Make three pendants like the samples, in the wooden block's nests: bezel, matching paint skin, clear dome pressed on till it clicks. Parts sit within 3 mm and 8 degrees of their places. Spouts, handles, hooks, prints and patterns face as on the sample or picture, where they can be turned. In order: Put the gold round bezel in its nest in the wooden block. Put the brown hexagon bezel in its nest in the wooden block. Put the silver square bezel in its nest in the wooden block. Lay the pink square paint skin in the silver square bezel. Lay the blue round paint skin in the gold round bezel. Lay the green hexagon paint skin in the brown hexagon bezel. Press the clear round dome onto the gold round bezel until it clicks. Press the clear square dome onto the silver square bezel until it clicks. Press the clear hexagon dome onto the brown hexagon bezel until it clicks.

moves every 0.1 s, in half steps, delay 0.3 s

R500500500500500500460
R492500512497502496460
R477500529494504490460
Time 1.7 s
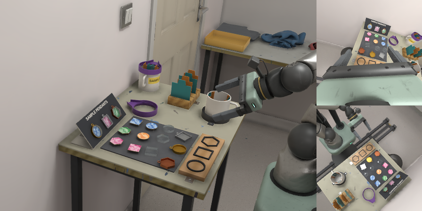C528 R552630502422555530515469594110e669580536

R461500548489506486482
R452502563483508481500
R445508571479510479500
R445518571478510481500
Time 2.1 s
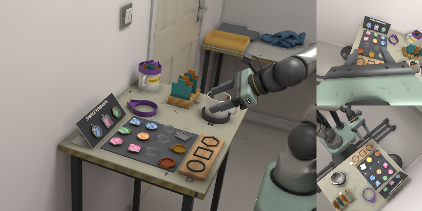C528 R548630506426560530515472595059e668579536

R454538562475510483500
R466560548474512485500
R479566530477512487500
R489558514480510490500
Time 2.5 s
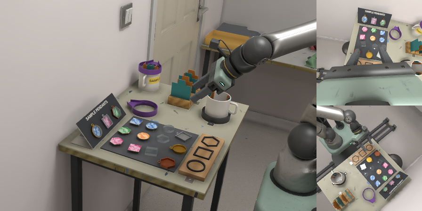C528 R536633521439575524519485597059e659576535

R497536505487506496500
R502514501
hold
hold
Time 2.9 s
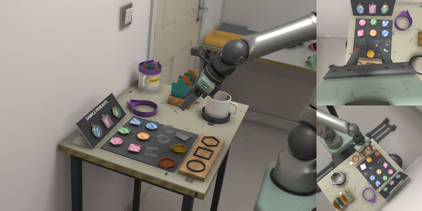C528 R532646527447584515526499596059e650574533

hold
R500504500
R498514499e497514501
R500526500e499530502
R500538500e500538500
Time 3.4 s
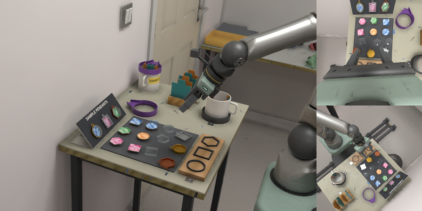C528 R532647527447584514527500596059e649574533

R500546500e496538498
R500548500e496538498
R500542500e498538499
R500538500e500538500
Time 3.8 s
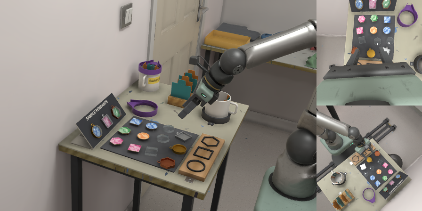C528 R532654527447584514527500596059e649579533

R500538500e500538500
R500536500e500538500
R500536500e500538500
R501538498e500538500
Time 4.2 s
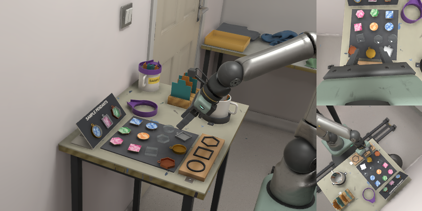C528 R532664527447584514527500596059e649587533

R501538498e500538500
R500536500e500538500
R499536502e500538500
R500536500e500538500
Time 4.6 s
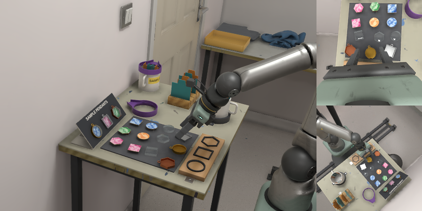C528 R532672527447584514527500596059e649596533

R500534500e501540503
R500526500e503540504
R500512500e502524501
Re500506500
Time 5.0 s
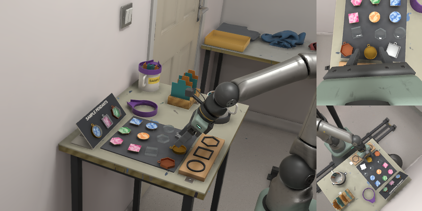C528 R532680527447584514527500596059e649604533

hold
hold
hold
R498512504
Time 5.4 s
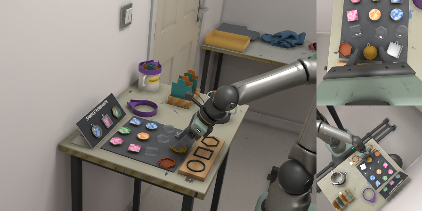C528 R532683527447584514527500596059e649610533

R497522505
R498524504501502498500
R499518502
R500510500500500500500
hold
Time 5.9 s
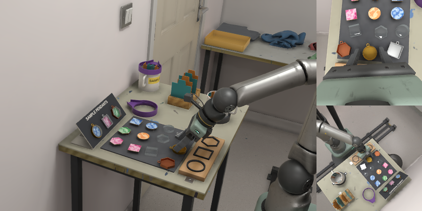C528 R532684528447584514527500596059e648609533

hold
hold
R500500500500500500484
hold
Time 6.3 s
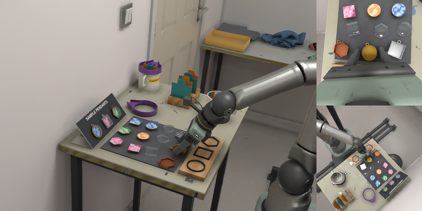C528 R532688528448584515527500596059e647609532

hold
hold
R501488498500502500500
R502464496500504500500
R511456477500510500500
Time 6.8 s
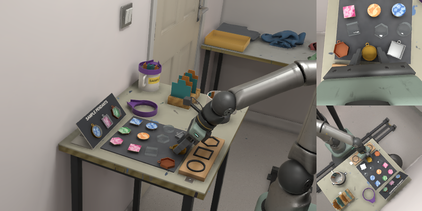C528 R532688528448584515527500596047e647609532

R527468444500520500500
R538482421500526500500
R542494414500528500500
R537504423500524500500
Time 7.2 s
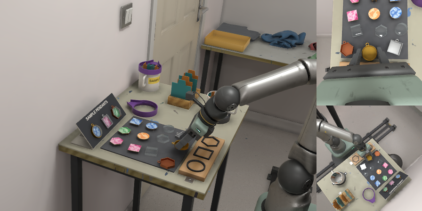C528 R534681524449584518533500594047e649609532

R526516442500520500500
R517516466498512499500
R506508487
R501502498500502500500
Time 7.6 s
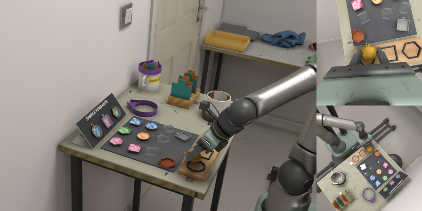C528 R542680507453584528551500586047e650609529

hold
hold
hold
R500506500
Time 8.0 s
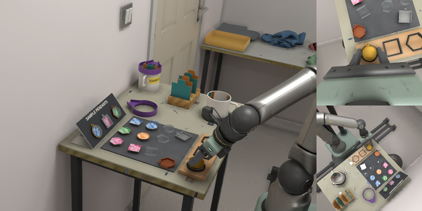C528 R544682504454584530555500584047e648609527

R500512500
R500514500
R500510500
hold
R500502500
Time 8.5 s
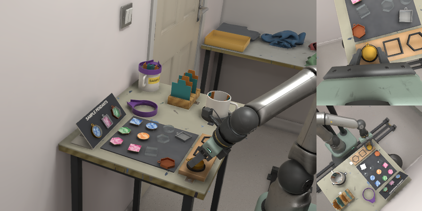C528 R544683504454584530554500584047e647609527

hold
hold
R500502500498500499511
hold
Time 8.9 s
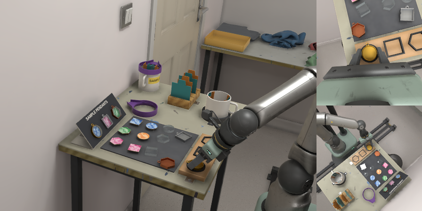C528 R544684504454584530554500584047e647608527

R500500500
hold
R498490499
R493474501500498500500
R473470505502498501500
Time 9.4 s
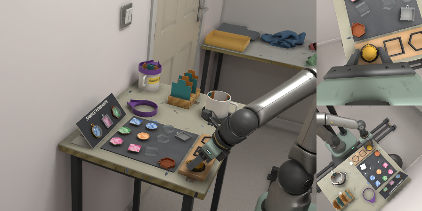C528 R544684504454584529554500584058e647608527

R443482512502498501500
R423494516
R418502518501498503500
R431512513
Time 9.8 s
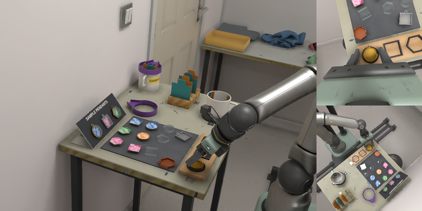C528 R542681504454584529554500584058e646608526

R455524510
R479524506500498500500
R493512501
hold
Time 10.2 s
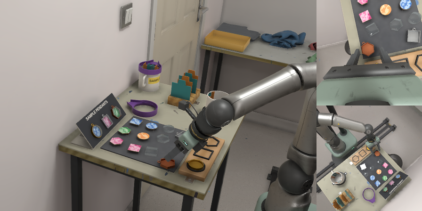C528 R524680507453583529553500585058e634607520

hold
R500508500501500503500
R501518498
R503520499
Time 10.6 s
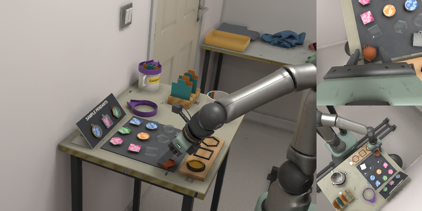C528 R522684508453583529552500585058e631607519

R500514500
R500508500
hold
hold
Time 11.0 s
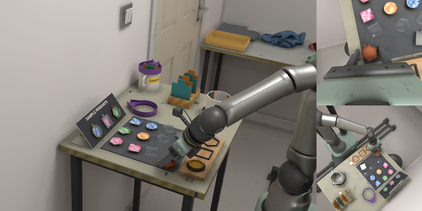C528 R522687508452583529552500585058e630607519

hold
R500500500500500500483
hold
hold
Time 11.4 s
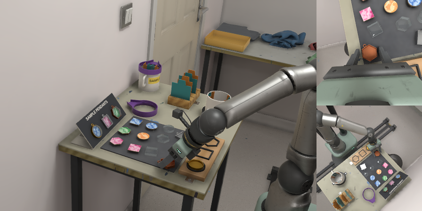C528 R522688508452583529552500585058e630607519

hold
R500500500500500500496
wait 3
R501486503500502500500
R505462504500504500500
R524456520500508500500e529500523
R551466542500516500500e549502537
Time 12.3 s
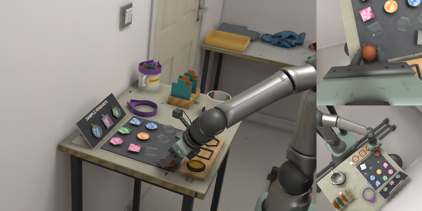C528 R522688508452583529552500585044e630607519

R570482558500520500500
R577492566500522500500
R579500567500522500500
R580500565501520498500
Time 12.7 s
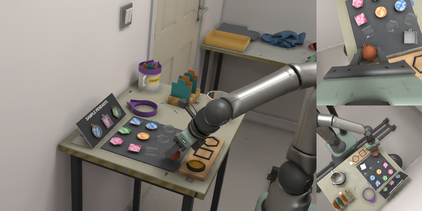C528 R528680513454583532558500582044e637608523

R578500564501520498500
R578500564501522498500
R564506556501520498500
R545516540500514500500
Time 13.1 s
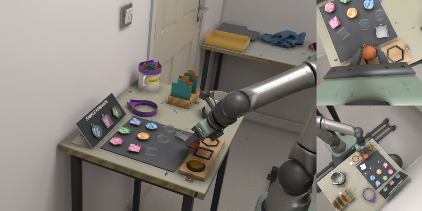C528 R543679526459583538569501573044e652610532

R527516522500508500500
R512506508
hold
hold
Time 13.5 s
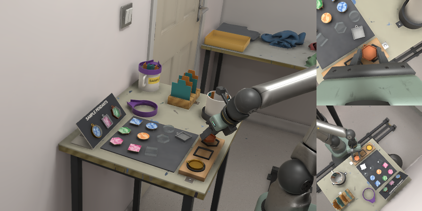C528 R559681540466583544579500561044e665614536

R500506500
R500512500
R500512500
R500510500
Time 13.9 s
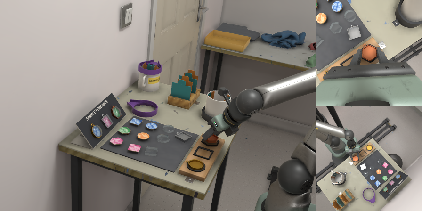C528 R560681541466583545580500560044e666614536

R500506500
hold
hold
R498500499500500500511
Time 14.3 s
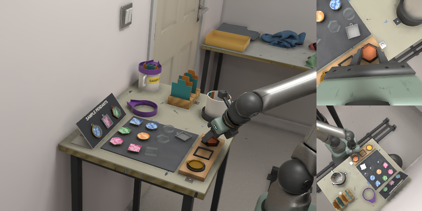C528 R560684541466583545580500560044e665614535

hold
R500500500
hold
R497490501
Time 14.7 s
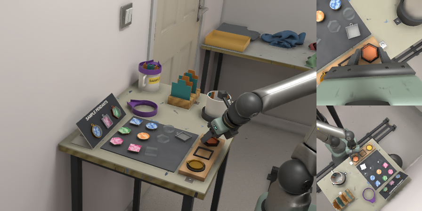C528 R560684541466583545580500560056e665614535

R492474503498498499500
R472470511498492499500
R443482521500486500500
R420496528501482498500
R416502531499480497500
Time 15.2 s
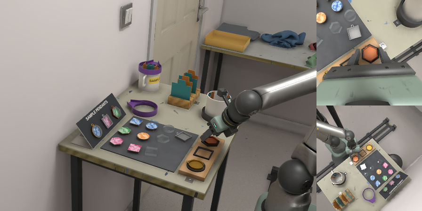C528 R559681541466583544580500561055e665614536

R430512526498482499500
R454524518499486502500
R475524510499492502500
hold
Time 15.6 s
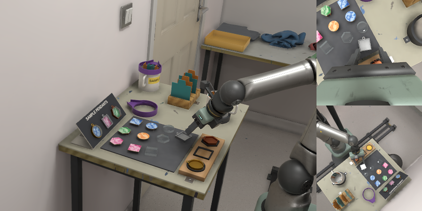C528 R544679546462584539571499570055e654610533

R498502499
hold
hold
R500510500502498501500
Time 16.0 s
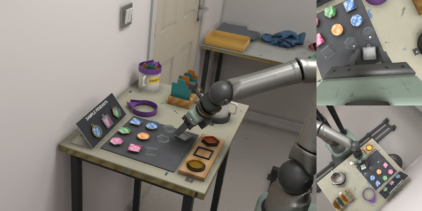C528 R537683549460584536566500575055e648609531

R500518500
R500518500
R500514500
R500508500
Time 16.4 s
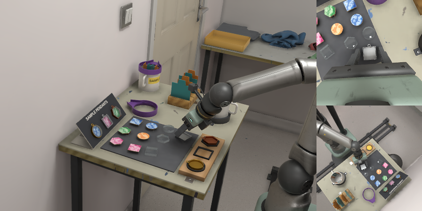C528 R537685549459584536566500575055e648609531

hold
hold
R501500498500500500483
hold
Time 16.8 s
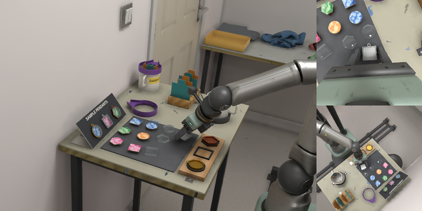C528 R537687549459584536566500575055e647609530

R500500500
hold
R500496500
R502476496500496500496e513502515
R507456486500492500500
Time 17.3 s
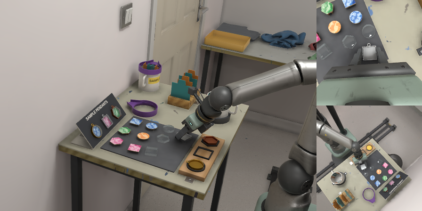C528 R537687549459584536566500575042e647609530

R524460454498484499500
R540476422501476498500
R549488408500472500500
R549498408498472499500
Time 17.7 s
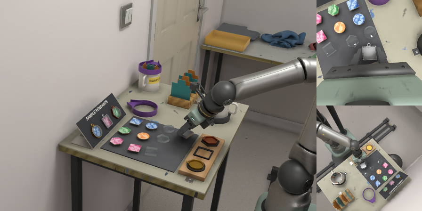C528 R538682547458584535564500577042e650610533

R540510426498476499500
R525518448500482500500
R513512473500490500500
R504504491
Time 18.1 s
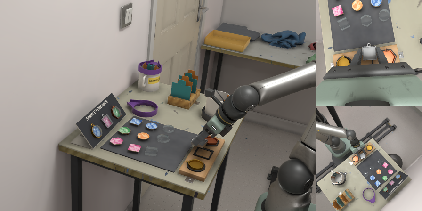C528 R549679527451584525545500589042e661613540

hold
hold
R498506499
R498512499
R500514500
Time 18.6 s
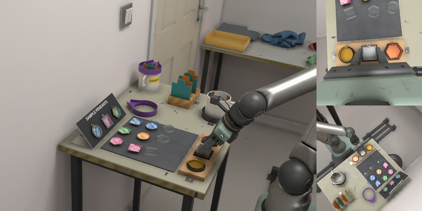C528 R552681522450584521539500592042e663615542

R502512501
hold
hold
R500502500501500498510
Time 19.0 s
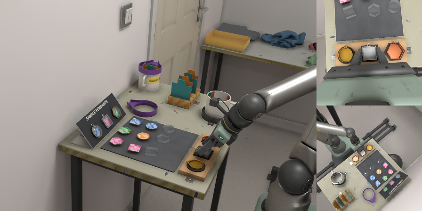C528 R551683522450584522539500592042e663614542

R500502500501500498507
hold
hold
R497496501
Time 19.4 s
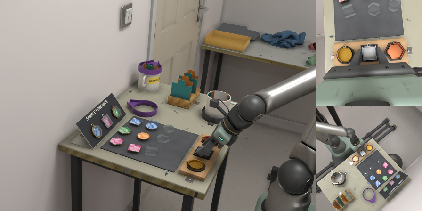C528 R552684522450584522539500592052e663614542

R493482501
R482468500499498502500
R452474503499494502500
R422490505501492503500
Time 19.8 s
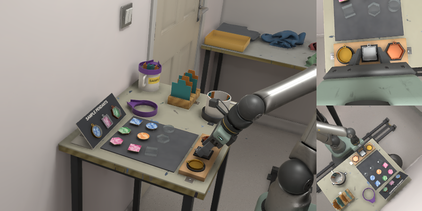C528 R551683522450584522539499592049e662614542

R407498504501492503500
R407498504501492503500
R404500505501492503500
R404500505501492503500
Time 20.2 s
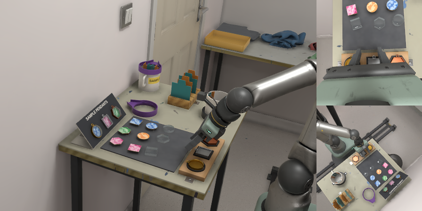C528 R539679522448583519535500594049e655612539

R404500505501490503500
R407500504500490504500
R407502504500492504500
R411506504501492503500
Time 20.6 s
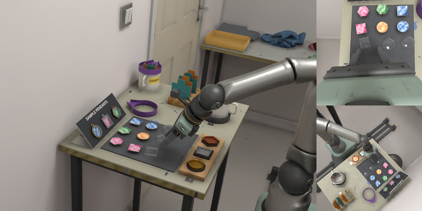C528 R517679523447583517529500596049e638608528

R434518504501492503500
R460526505
R483518503501498503500
hold
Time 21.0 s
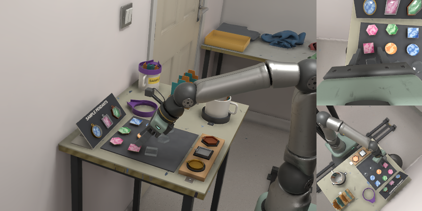C528 R500680523444582514523500597049e620609516

hold
R500502500
R500502500
R501510498
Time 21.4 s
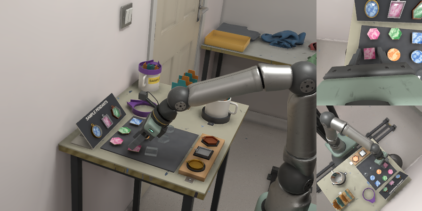C528 R494683524443581513521500598049e614610513

R501516498
R500516500500498500500
R500512500
R500508500
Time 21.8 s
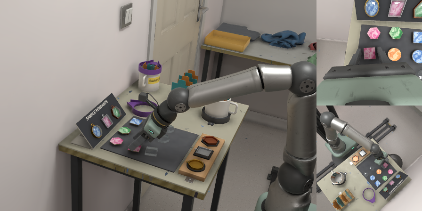C528 R494684524443581513521500598049e614610513

hold
hold
hold
R500500500500500500485
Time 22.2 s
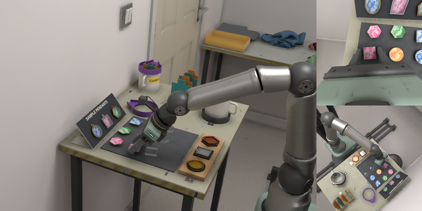C528 R494687524443581512520500598049e613610512

hold
hold
hold
R504488502500502500500
R509468500
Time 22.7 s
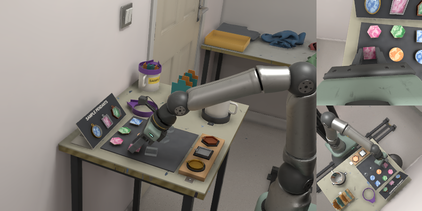C528 R494687524443581512520500598037e613610512

R530460499500504500500
R559466497500506500500
R582478495499508502500
R592492493500510500500
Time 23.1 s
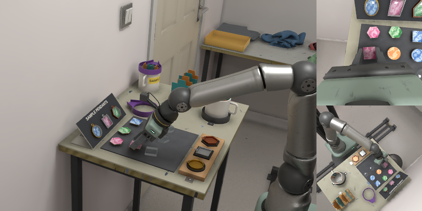C528 R496683524443581513522500598037e615610513

R596498495498510499500e581502566
R595500497498508499500e580508565
R595502497501508498500e578514555
R594502494501510498500e575518547
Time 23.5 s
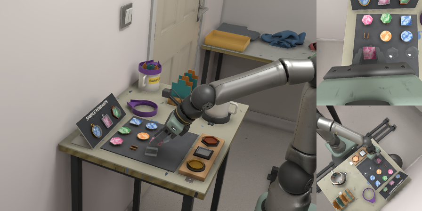C528 R514679523443581517528500596037e632607524

R594500494500510500500
R594500494501508498500
R580508496499508497500
R557520497499506497500
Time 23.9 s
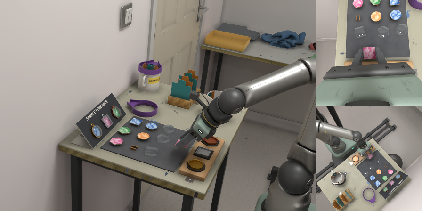C528 R536679522444581520535501594037e650610537

R532522498501504498500
R512514499
R501508498
hold
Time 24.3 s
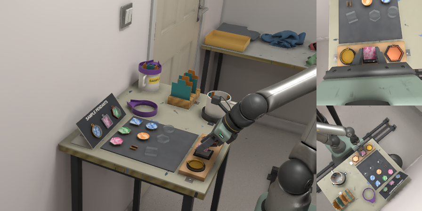C528 R551681522446581523539500592037e663615544

R500500500
hold
hold
R500500500500500500509
hold
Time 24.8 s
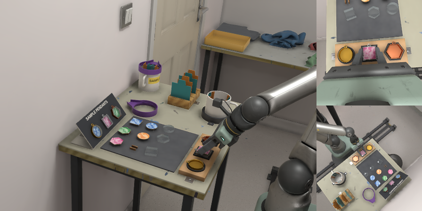C528 R552683522446581523540500592037e664615544

hold
hold
hold
hold
R492486507498500499508
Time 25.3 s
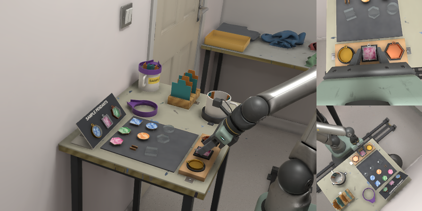C528 R552683522446581523540500592046e664615544

R482474518
R462480537500502500500
R441494554500506500500
R432500563500506500500
R431500564500504500500
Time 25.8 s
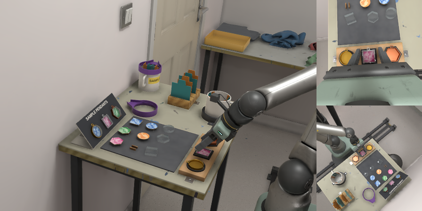C528 R549679524446581523540501592054e663615544

R430500566500504500500
R430500566500504500500
R430500566500506500500
R431500564
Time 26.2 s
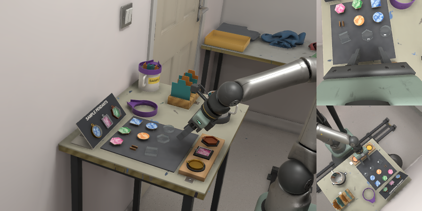C528 R534679538448582525543501590054e653611539

R431502564500504500500
R435506562500504500500
R450518544502504501500
R471526528
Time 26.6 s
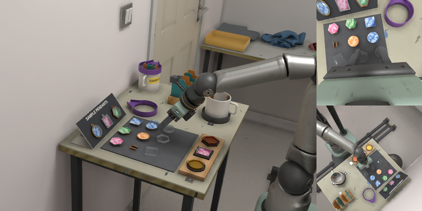C528 R518679553449582526546501589054e637608530

R487518514
R496506505500502500500
hold
hold
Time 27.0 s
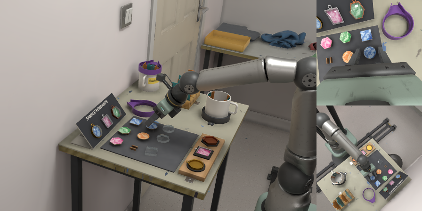C528 R509683561450582528549500587054e621608519

R501510498
R501518498
R500518500
R500514500
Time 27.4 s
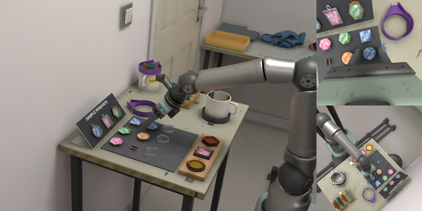C528 R508684562450582528549500587054e620609518

hold
hold
hold
R500500500500500500485
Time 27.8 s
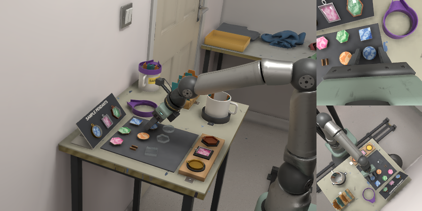C528 R508687561450582528549500587054e618609517

hold
hold
hold
R501488498
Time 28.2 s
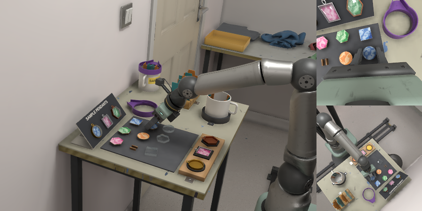C528 R508687561450582528549500587041e618609517

R505468494
R515460474500498500500
R531468446
R544480428500498500500
R549492422500496500500
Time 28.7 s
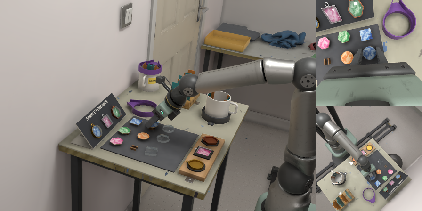C528 R509684561450582528549500587041e621609519

R548500419
R548500419500498500500e543506536
R548500419500498500500e535506533
R548500419498498499500
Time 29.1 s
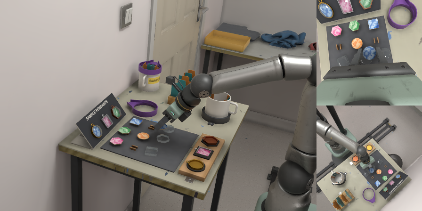C528 R516679549449582527548500588041e635608529

R548502419498498499500
R548502419500496500500
R548500419
R548500419499498497500
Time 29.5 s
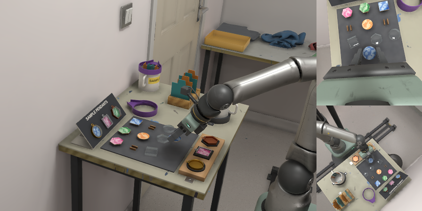C528 R529679528449582526546500589041e644609536

R539508432499498497500
R527520453
R515522474500498500500
R505514489
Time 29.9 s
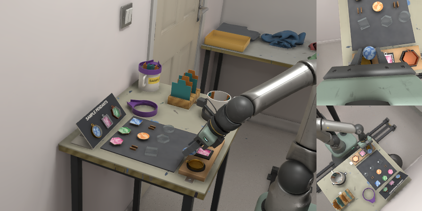C528 R540679510448582525544500590041e647610538

R501506498
hold
hold
hold
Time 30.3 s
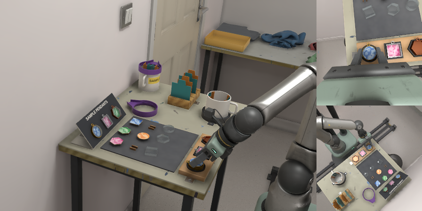C528 R544682503448582525543500590041e647610537

R500500500498500499509
hold
hold
hold
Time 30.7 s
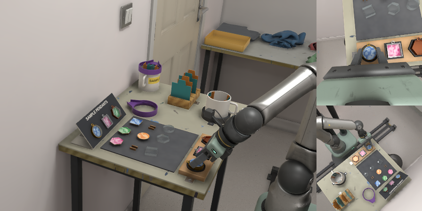C528 R544683503448582525543500590041e647610537

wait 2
R489486508502502501500
R477472520502504501500
R452480539500508500500
R433494556500510500500
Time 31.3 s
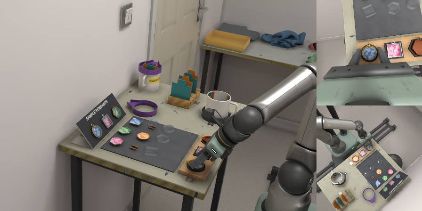C528 R544683503448582524543500590050e647610537

R422500565502512501500
R422500565501512503500
R420500564501512503500
R421500566501512503500
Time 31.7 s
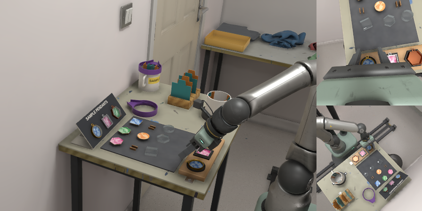C528 R534679511450582527548500588050e643609533

R419500565501512503500
R419500565501514503500
R420500564502514501500
R422500565502512501500
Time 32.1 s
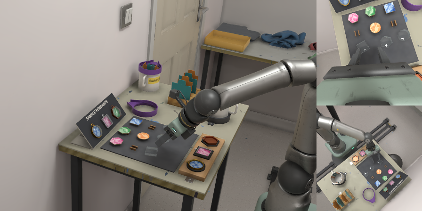C528 R516679526452581533556500583050e630607522

R422502565501512503500e414524463
R426504562501512503500e415530470
R443516544501508503500e431526482
R464528529501506503500
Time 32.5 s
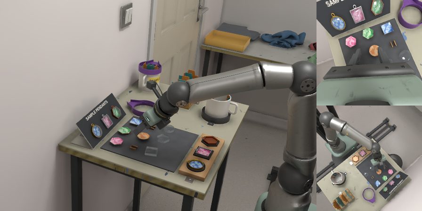C528 R498679540455581538564500577050e613610512

R482520514
R494508504500502500500
hold
R501500498
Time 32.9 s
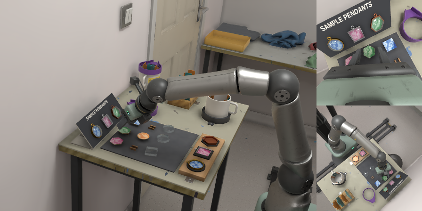C528 R486682551457580542569500572050e597616508

hold
hold
R500508500
R501516498
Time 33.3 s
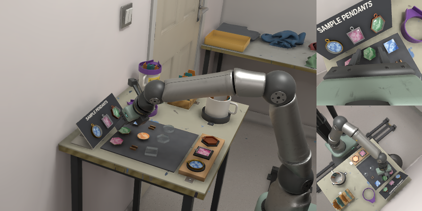C528 R485683551457580542570500571050e596616507

R501518498
R500514500
hold
R500502500
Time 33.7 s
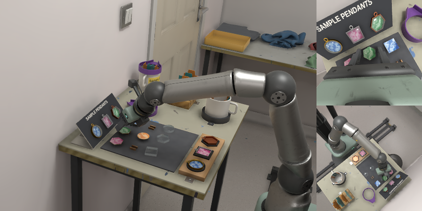C528 R485685551457580542570500571050e596616507

hold
hold
R500500500500498500487
hold
hold
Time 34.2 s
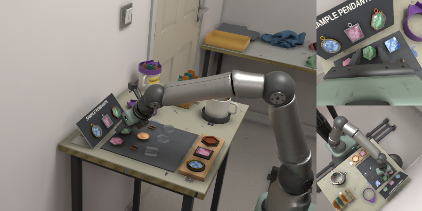C528 R485687551457580542570500571050e595617507

hold
R504488500500502500500
R512466499
R536456495500502500500
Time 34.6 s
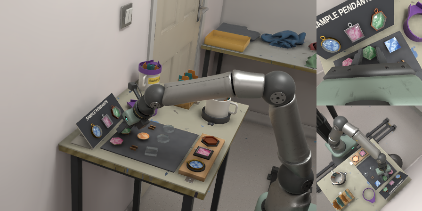C528 R485687551457580542569500572039e596617507

R571468490500504500500
R594482485500506500500
R603494485500506500500
R603500485500506500500
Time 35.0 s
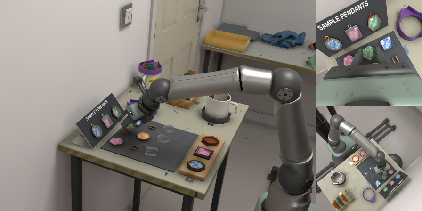C528 R491680550457580542571500571039e600614508

R604502486501508498500
R604502486501508498500
R604500486500506500500
R603500485500506500500e589512574
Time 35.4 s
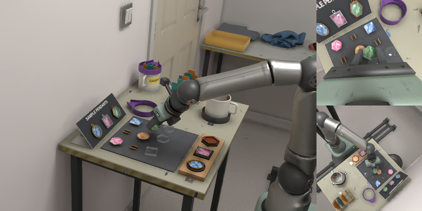C528 R513679547459580544574501568039e622608518

R603500485499506497500e581518571
R603500485499506497500e579524561
R604500486501508498500e580528554
R590508488
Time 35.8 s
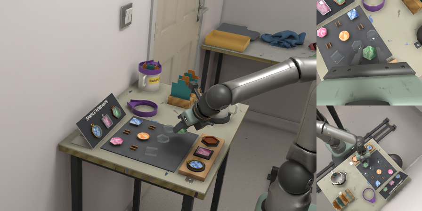C528 R534679544460579546576501565039e643609534

R564520491498504499500
R537522493498504499500
R515514496
R503506499
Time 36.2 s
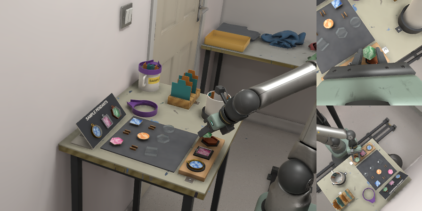C528 R557680541462579548579500561039e660615547

hold
R500502500
hold
hold
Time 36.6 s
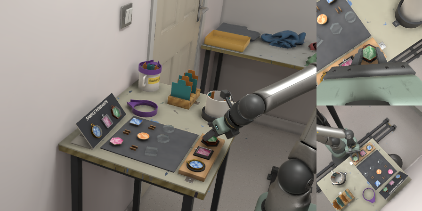C528 R560683541463580548580500560039e663616548

R501498498
hold
hold
hold
R500502500
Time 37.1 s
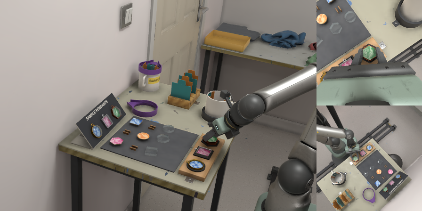C528 R560683541464580548580500560039e663616548

hold
R500500500
hold
R500500500500500500509
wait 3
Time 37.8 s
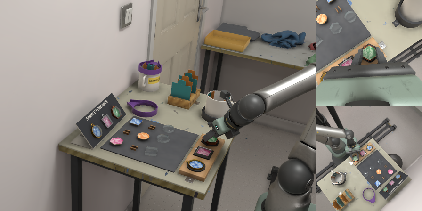C528 R560683541464580548580500560039e663616548

hold
hold
R488484506500498500506
R473472514500494500500
R448482530499488497500
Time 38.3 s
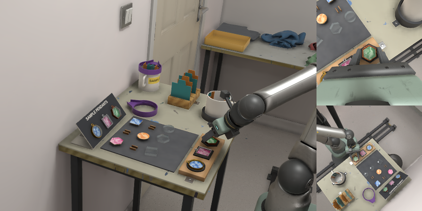C528 R560683541464580548580500560048e663616548

R424494543497482496500
R411500550496478498500e449484491
R411500550498478499500e443484488
R411500550498478499500e437484478
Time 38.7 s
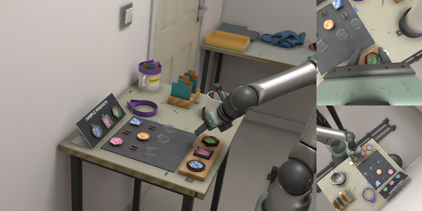C528 R552679545462581545576499565054e660615547

R415504548498480499500e435484473
R435518538498484499500
R458526522500486500500
R480518510
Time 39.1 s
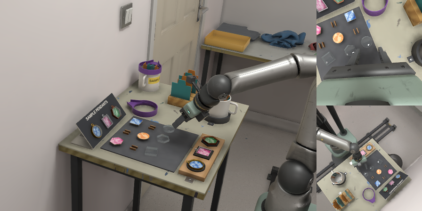C528 R532679556457583536564500577054e647611543

hold
hold
hold
R499510502
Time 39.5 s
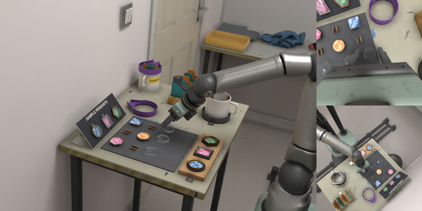C528 R524683561455583533558499582054e638609538

R501518503
R500518500
R500514500
R500510500
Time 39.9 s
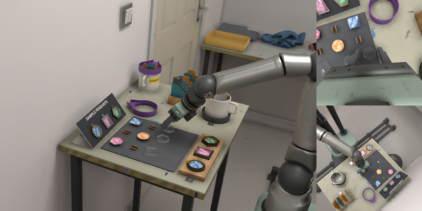C528 R524684561454583533558500582054e637609537

hold
hold
hold
R500500500498500499460
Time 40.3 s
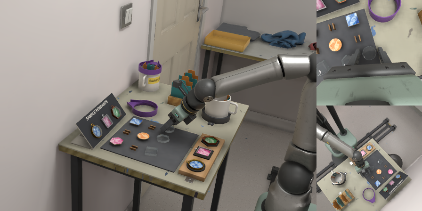C528 R524688561454583533558500582054e636609536

R500500500498500499460
R500500500500500500460
R501500498502500501490
R501486498500498500490
R500464496500498500490
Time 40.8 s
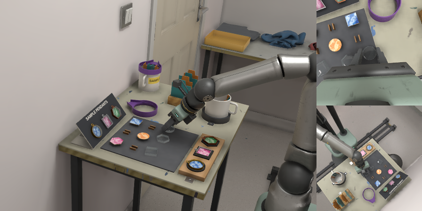C528 R524688561455583532558500582040e636609536

R507452477500496500500
R518454444500494500500
R527468422500492500500
R531486408500490500500
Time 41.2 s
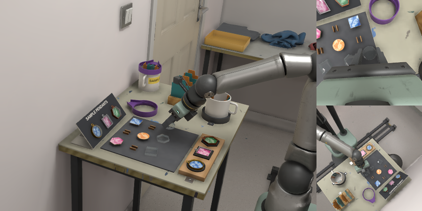C528 R524682560454583532557500582040e638609538

R533496405500490500500
R532500402498490499500e513506515
R532500402498490499500e506504512
R532500402498492499500e501502503
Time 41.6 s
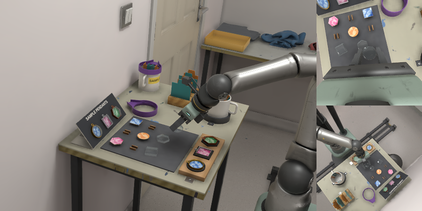C528 R531676542452583529551500586040e645611543

R532502402498492499500
R531502404500490500500
R528508418500490500500
R519522443498492499500
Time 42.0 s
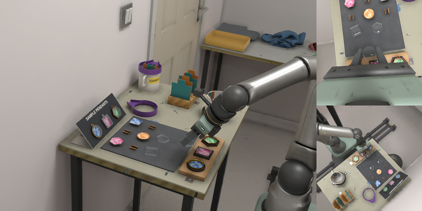C528 R538676520450583525545500589040e647612545

R509522467
R504512487
hold
hold
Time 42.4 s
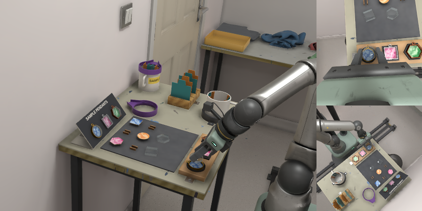C528 R543679504448583522539501592040e646611543

hold
R498504499
R498510499503500499500
R500512500
R500512500
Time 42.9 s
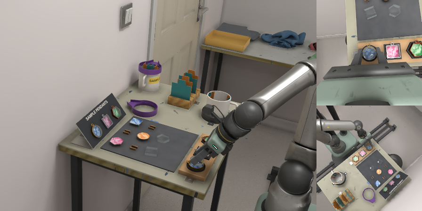C528 R544680503448583521539501592040e646611543

R500516500
R500520500
R500522500
hold
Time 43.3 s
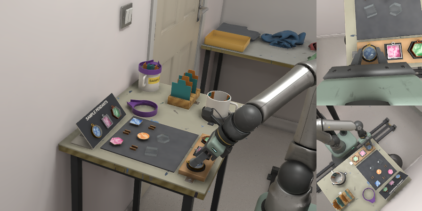C528 R544683503449583522539500592040e645611541

R500512500
R500504500
R499502502
hold
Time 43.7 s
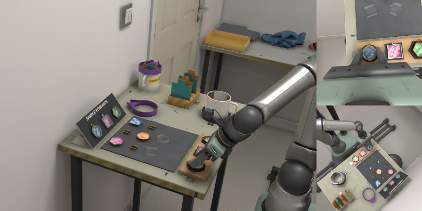C528 R544683503448582522539500592040e645610541

hold
R500502500
R500502500500500500510
hold
hold
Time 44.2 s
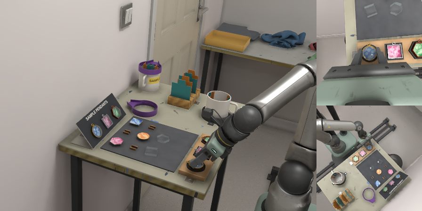C528 R544683503448583522539500592040e645611541

hold
R499496502
R494478504500498500500
R482460509500494500500
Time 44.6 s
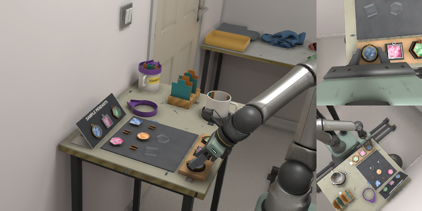C528 R544683503448583522539500592050e645611541

R452466526500488500500e487498505
R422484542500484500500e473494491
R410496548499482502500
R410500548501482503500
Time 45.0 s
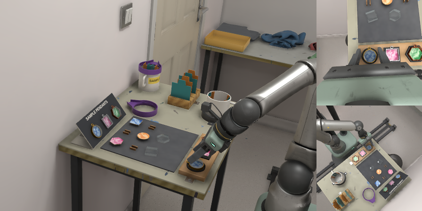C528 R540677505448583520536500593050e645611542

R410506548501482503500
R416514546499484502500
R437528534499486502500
R462536519501488503500
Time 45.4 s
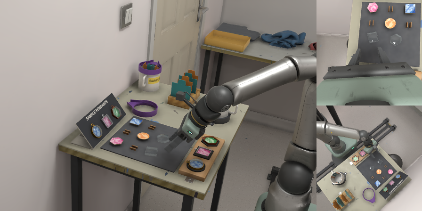C528 R523677514446583514525500597050e638609537

R484524510
R496510503
R500502500
hold
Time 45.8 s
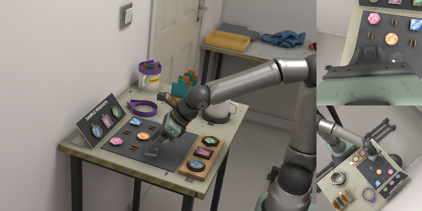C528 R509682521444582508514500599050e629608526

R500502500
R500510500
R499518502
R499518502
R500514500
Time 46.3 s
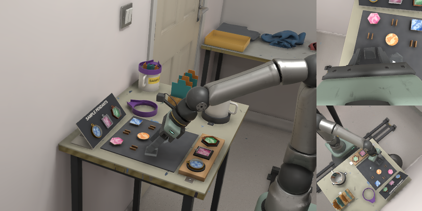C528 R509683522443582508514500599050e628608525

R500508500
R500504500
hold
hold
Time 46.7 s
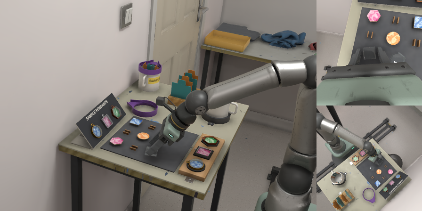C528 R509687522443582508514500599050e627608523

R500500500500500500460
R500500500500500500460
R500500500500500500460
R500500500500500500490
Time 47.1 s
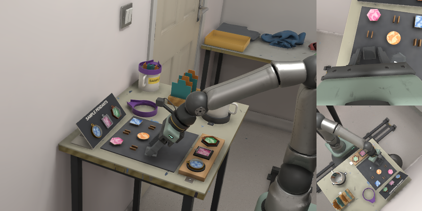C528 R509687522443582508514500599050e627608522

R500496500500500500490
R500478500500502500490
R507460499500504500500
R534454499500508500500
R561458498500512500500
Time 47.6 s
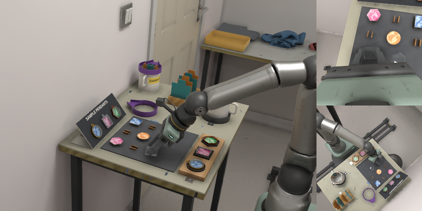C528 R509687522443582508514500599037e627608523

R580472499500514500500
R589490499501514498500e566518570
R594498499501516498500
R592502498500516500500
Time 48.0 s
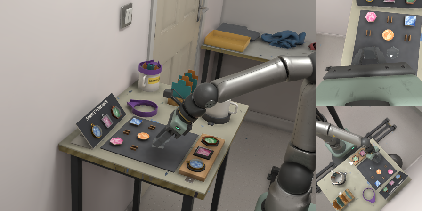C528 R516678522444582511520500598037e635609535

R593504496500514500500
R588506498499514497500
R568516497499512497500
R543526499501508498500
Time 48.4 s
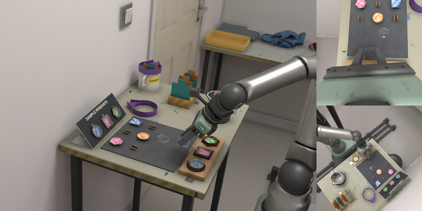C528 R536676522445581518531500595037e650613548

R521520499501504498500
hold
hold
hold
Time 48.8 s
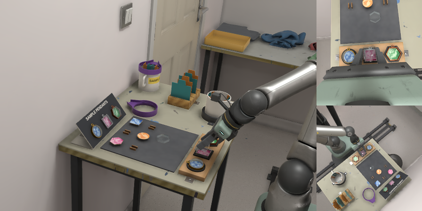C528 R551679522446581523539500592037e660617553

R500506500
R500512500498500499500
R500514500
R501512498
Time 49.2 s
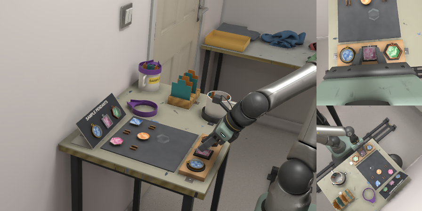C528 R552680521447582523539500592037e660617553

R501516498e493498501
R500520500e493498501
R500524500
hold
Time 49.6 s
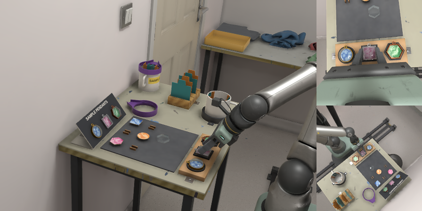C528 R552683521447582523540500592037e660617552

R500514500500500496500
R500506500
R500504500
hold
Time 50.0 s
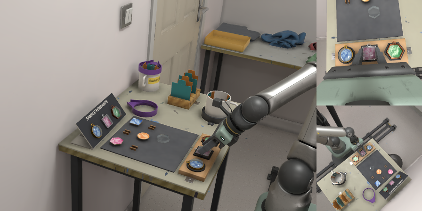C528 R552683521446581523539500592037e659617553

hold
R500500500500500500500
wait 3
R500500500500500500515
hold
hold
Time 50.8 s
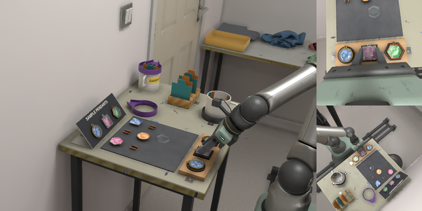C528 R552683521447582523540500592037e659617553

hold
R497492501
R493474505501500498500
R476464517
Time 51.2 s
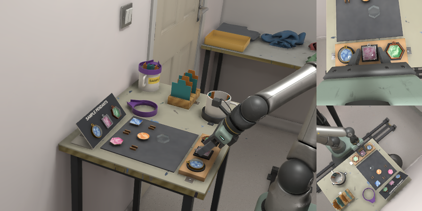C528 R552683521447582523540500592052e659617553

R445474536
R422490551498500499500
R415498557
R415502557500500500500e439480466
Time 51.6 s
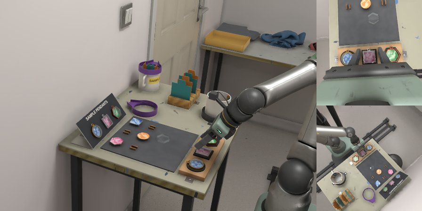C528 R547677524448582523539500592052e658616553

R413508556
R423518549500498500500
R449532533
R473536520
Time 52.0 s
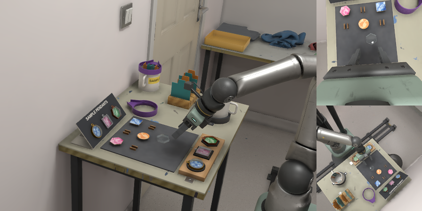C528 R529677536449583522540500592052e647612545

R489522508
hold
hold
hold
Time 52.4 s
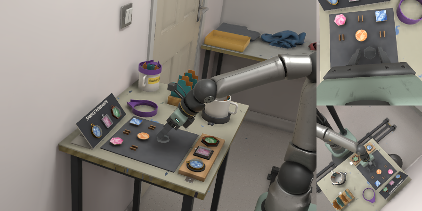C528 R518683543449583522539500592052e636609536

R501510498500496500500
R501518498500492500500
R500518500
R500514500
R500508500
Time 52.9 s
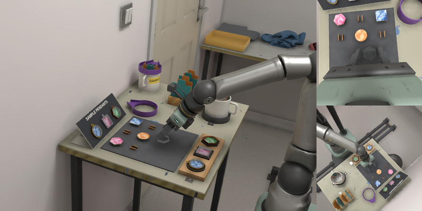C528 R519684543448583521538500593052e635609535

hold
R500500500
hold
R500500500500500500460
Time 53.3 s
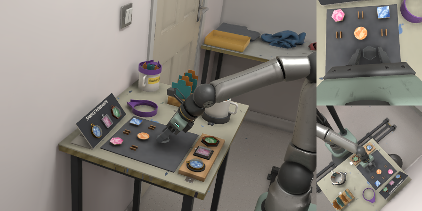C528 R519687543448583520536500593052e635609535

R500500500500500500460
R500500500500500500460
hold
R500496500
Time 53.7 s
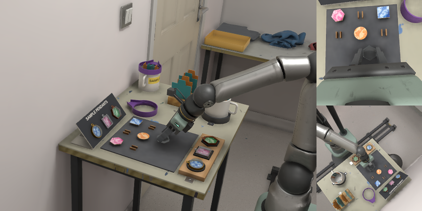C528 R519687543448583520536500593039e635609535

R500480500500502500500
R507462499500506500500
R532454498498516499500
R559456497500526500500
R577472497500532500500
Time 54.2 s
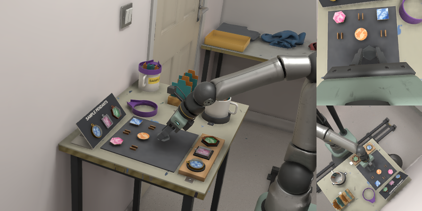C528 R519684543448583521537500593039e635609535

R585488494501532498500e557514530
R590498493501532498500e555516529
R592502493501532498500
R591504495501532498500
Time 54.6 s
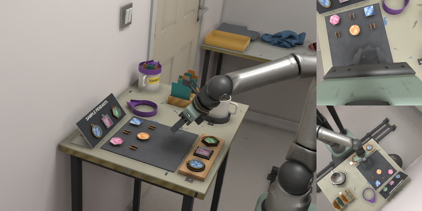C528 R530677542452583529552501585039e646611542

R585506494498530499500
R564516496498526499500
R541526498501518498500
R520520496501510498500
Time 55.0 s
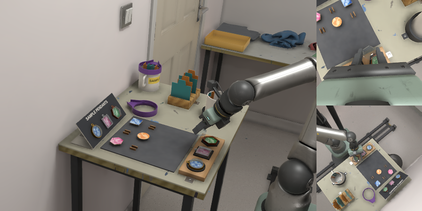C528 R550676541460583540571500571039e658615547

R507506499
hold
hold
R498506499
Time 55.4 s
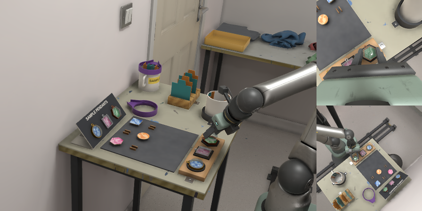C528 R560680540466583545580500560039e663616547

R498512499
R500514500
R500512500
R500516500
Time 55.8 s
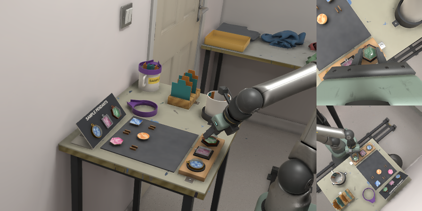C528 R560681540467583545580500560039e663616547

R500520500
R502522501
R500522500
R502514501
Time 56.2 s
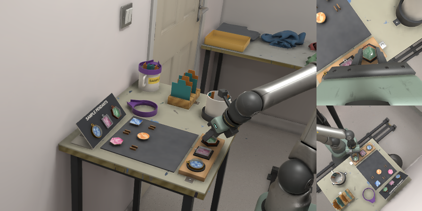C528 R560683540466582545580500560039e662615546

R502506501e497504510
R502504501
hold
hold
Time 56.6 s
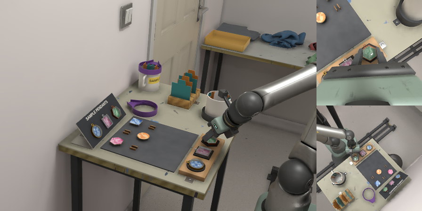C528 R560683540466582546580500560039e662615546

R500500500500500500500
hold
hold
hold
R500500500500500500525
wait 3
R500492500
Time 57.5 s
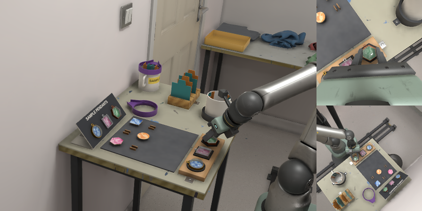C528 R560683540466582545580500560039e662616547

R500472500498500499500
R499448497
R499424493
R504418478
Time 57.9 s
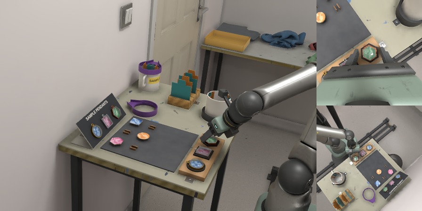C528 R560683540466582545580500560064e662616547

R511436450
R513462433
R513484437501500498500e482492491
R509496453e485494495
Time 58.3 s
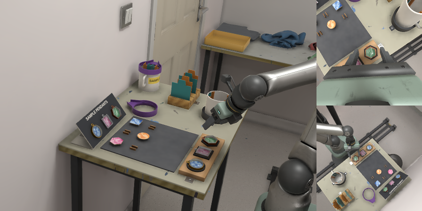C528 R561667538466583545580500560064e663616548

R504500478
R501502494
hold
hold
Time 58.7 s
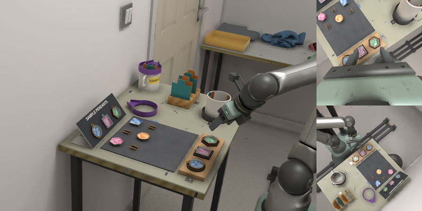C528 R563662525467583545580500560064e660615546

hold
hold
hold
hold
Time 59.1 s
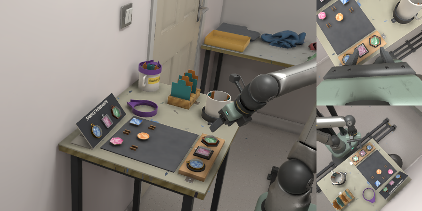C528 R564662524467583545580500560064e660615545

hold
hold
hold
hold
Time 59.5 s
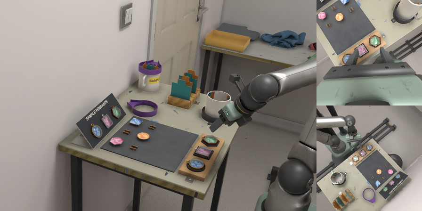C528 R564662524467583545580500560064e660615545

done
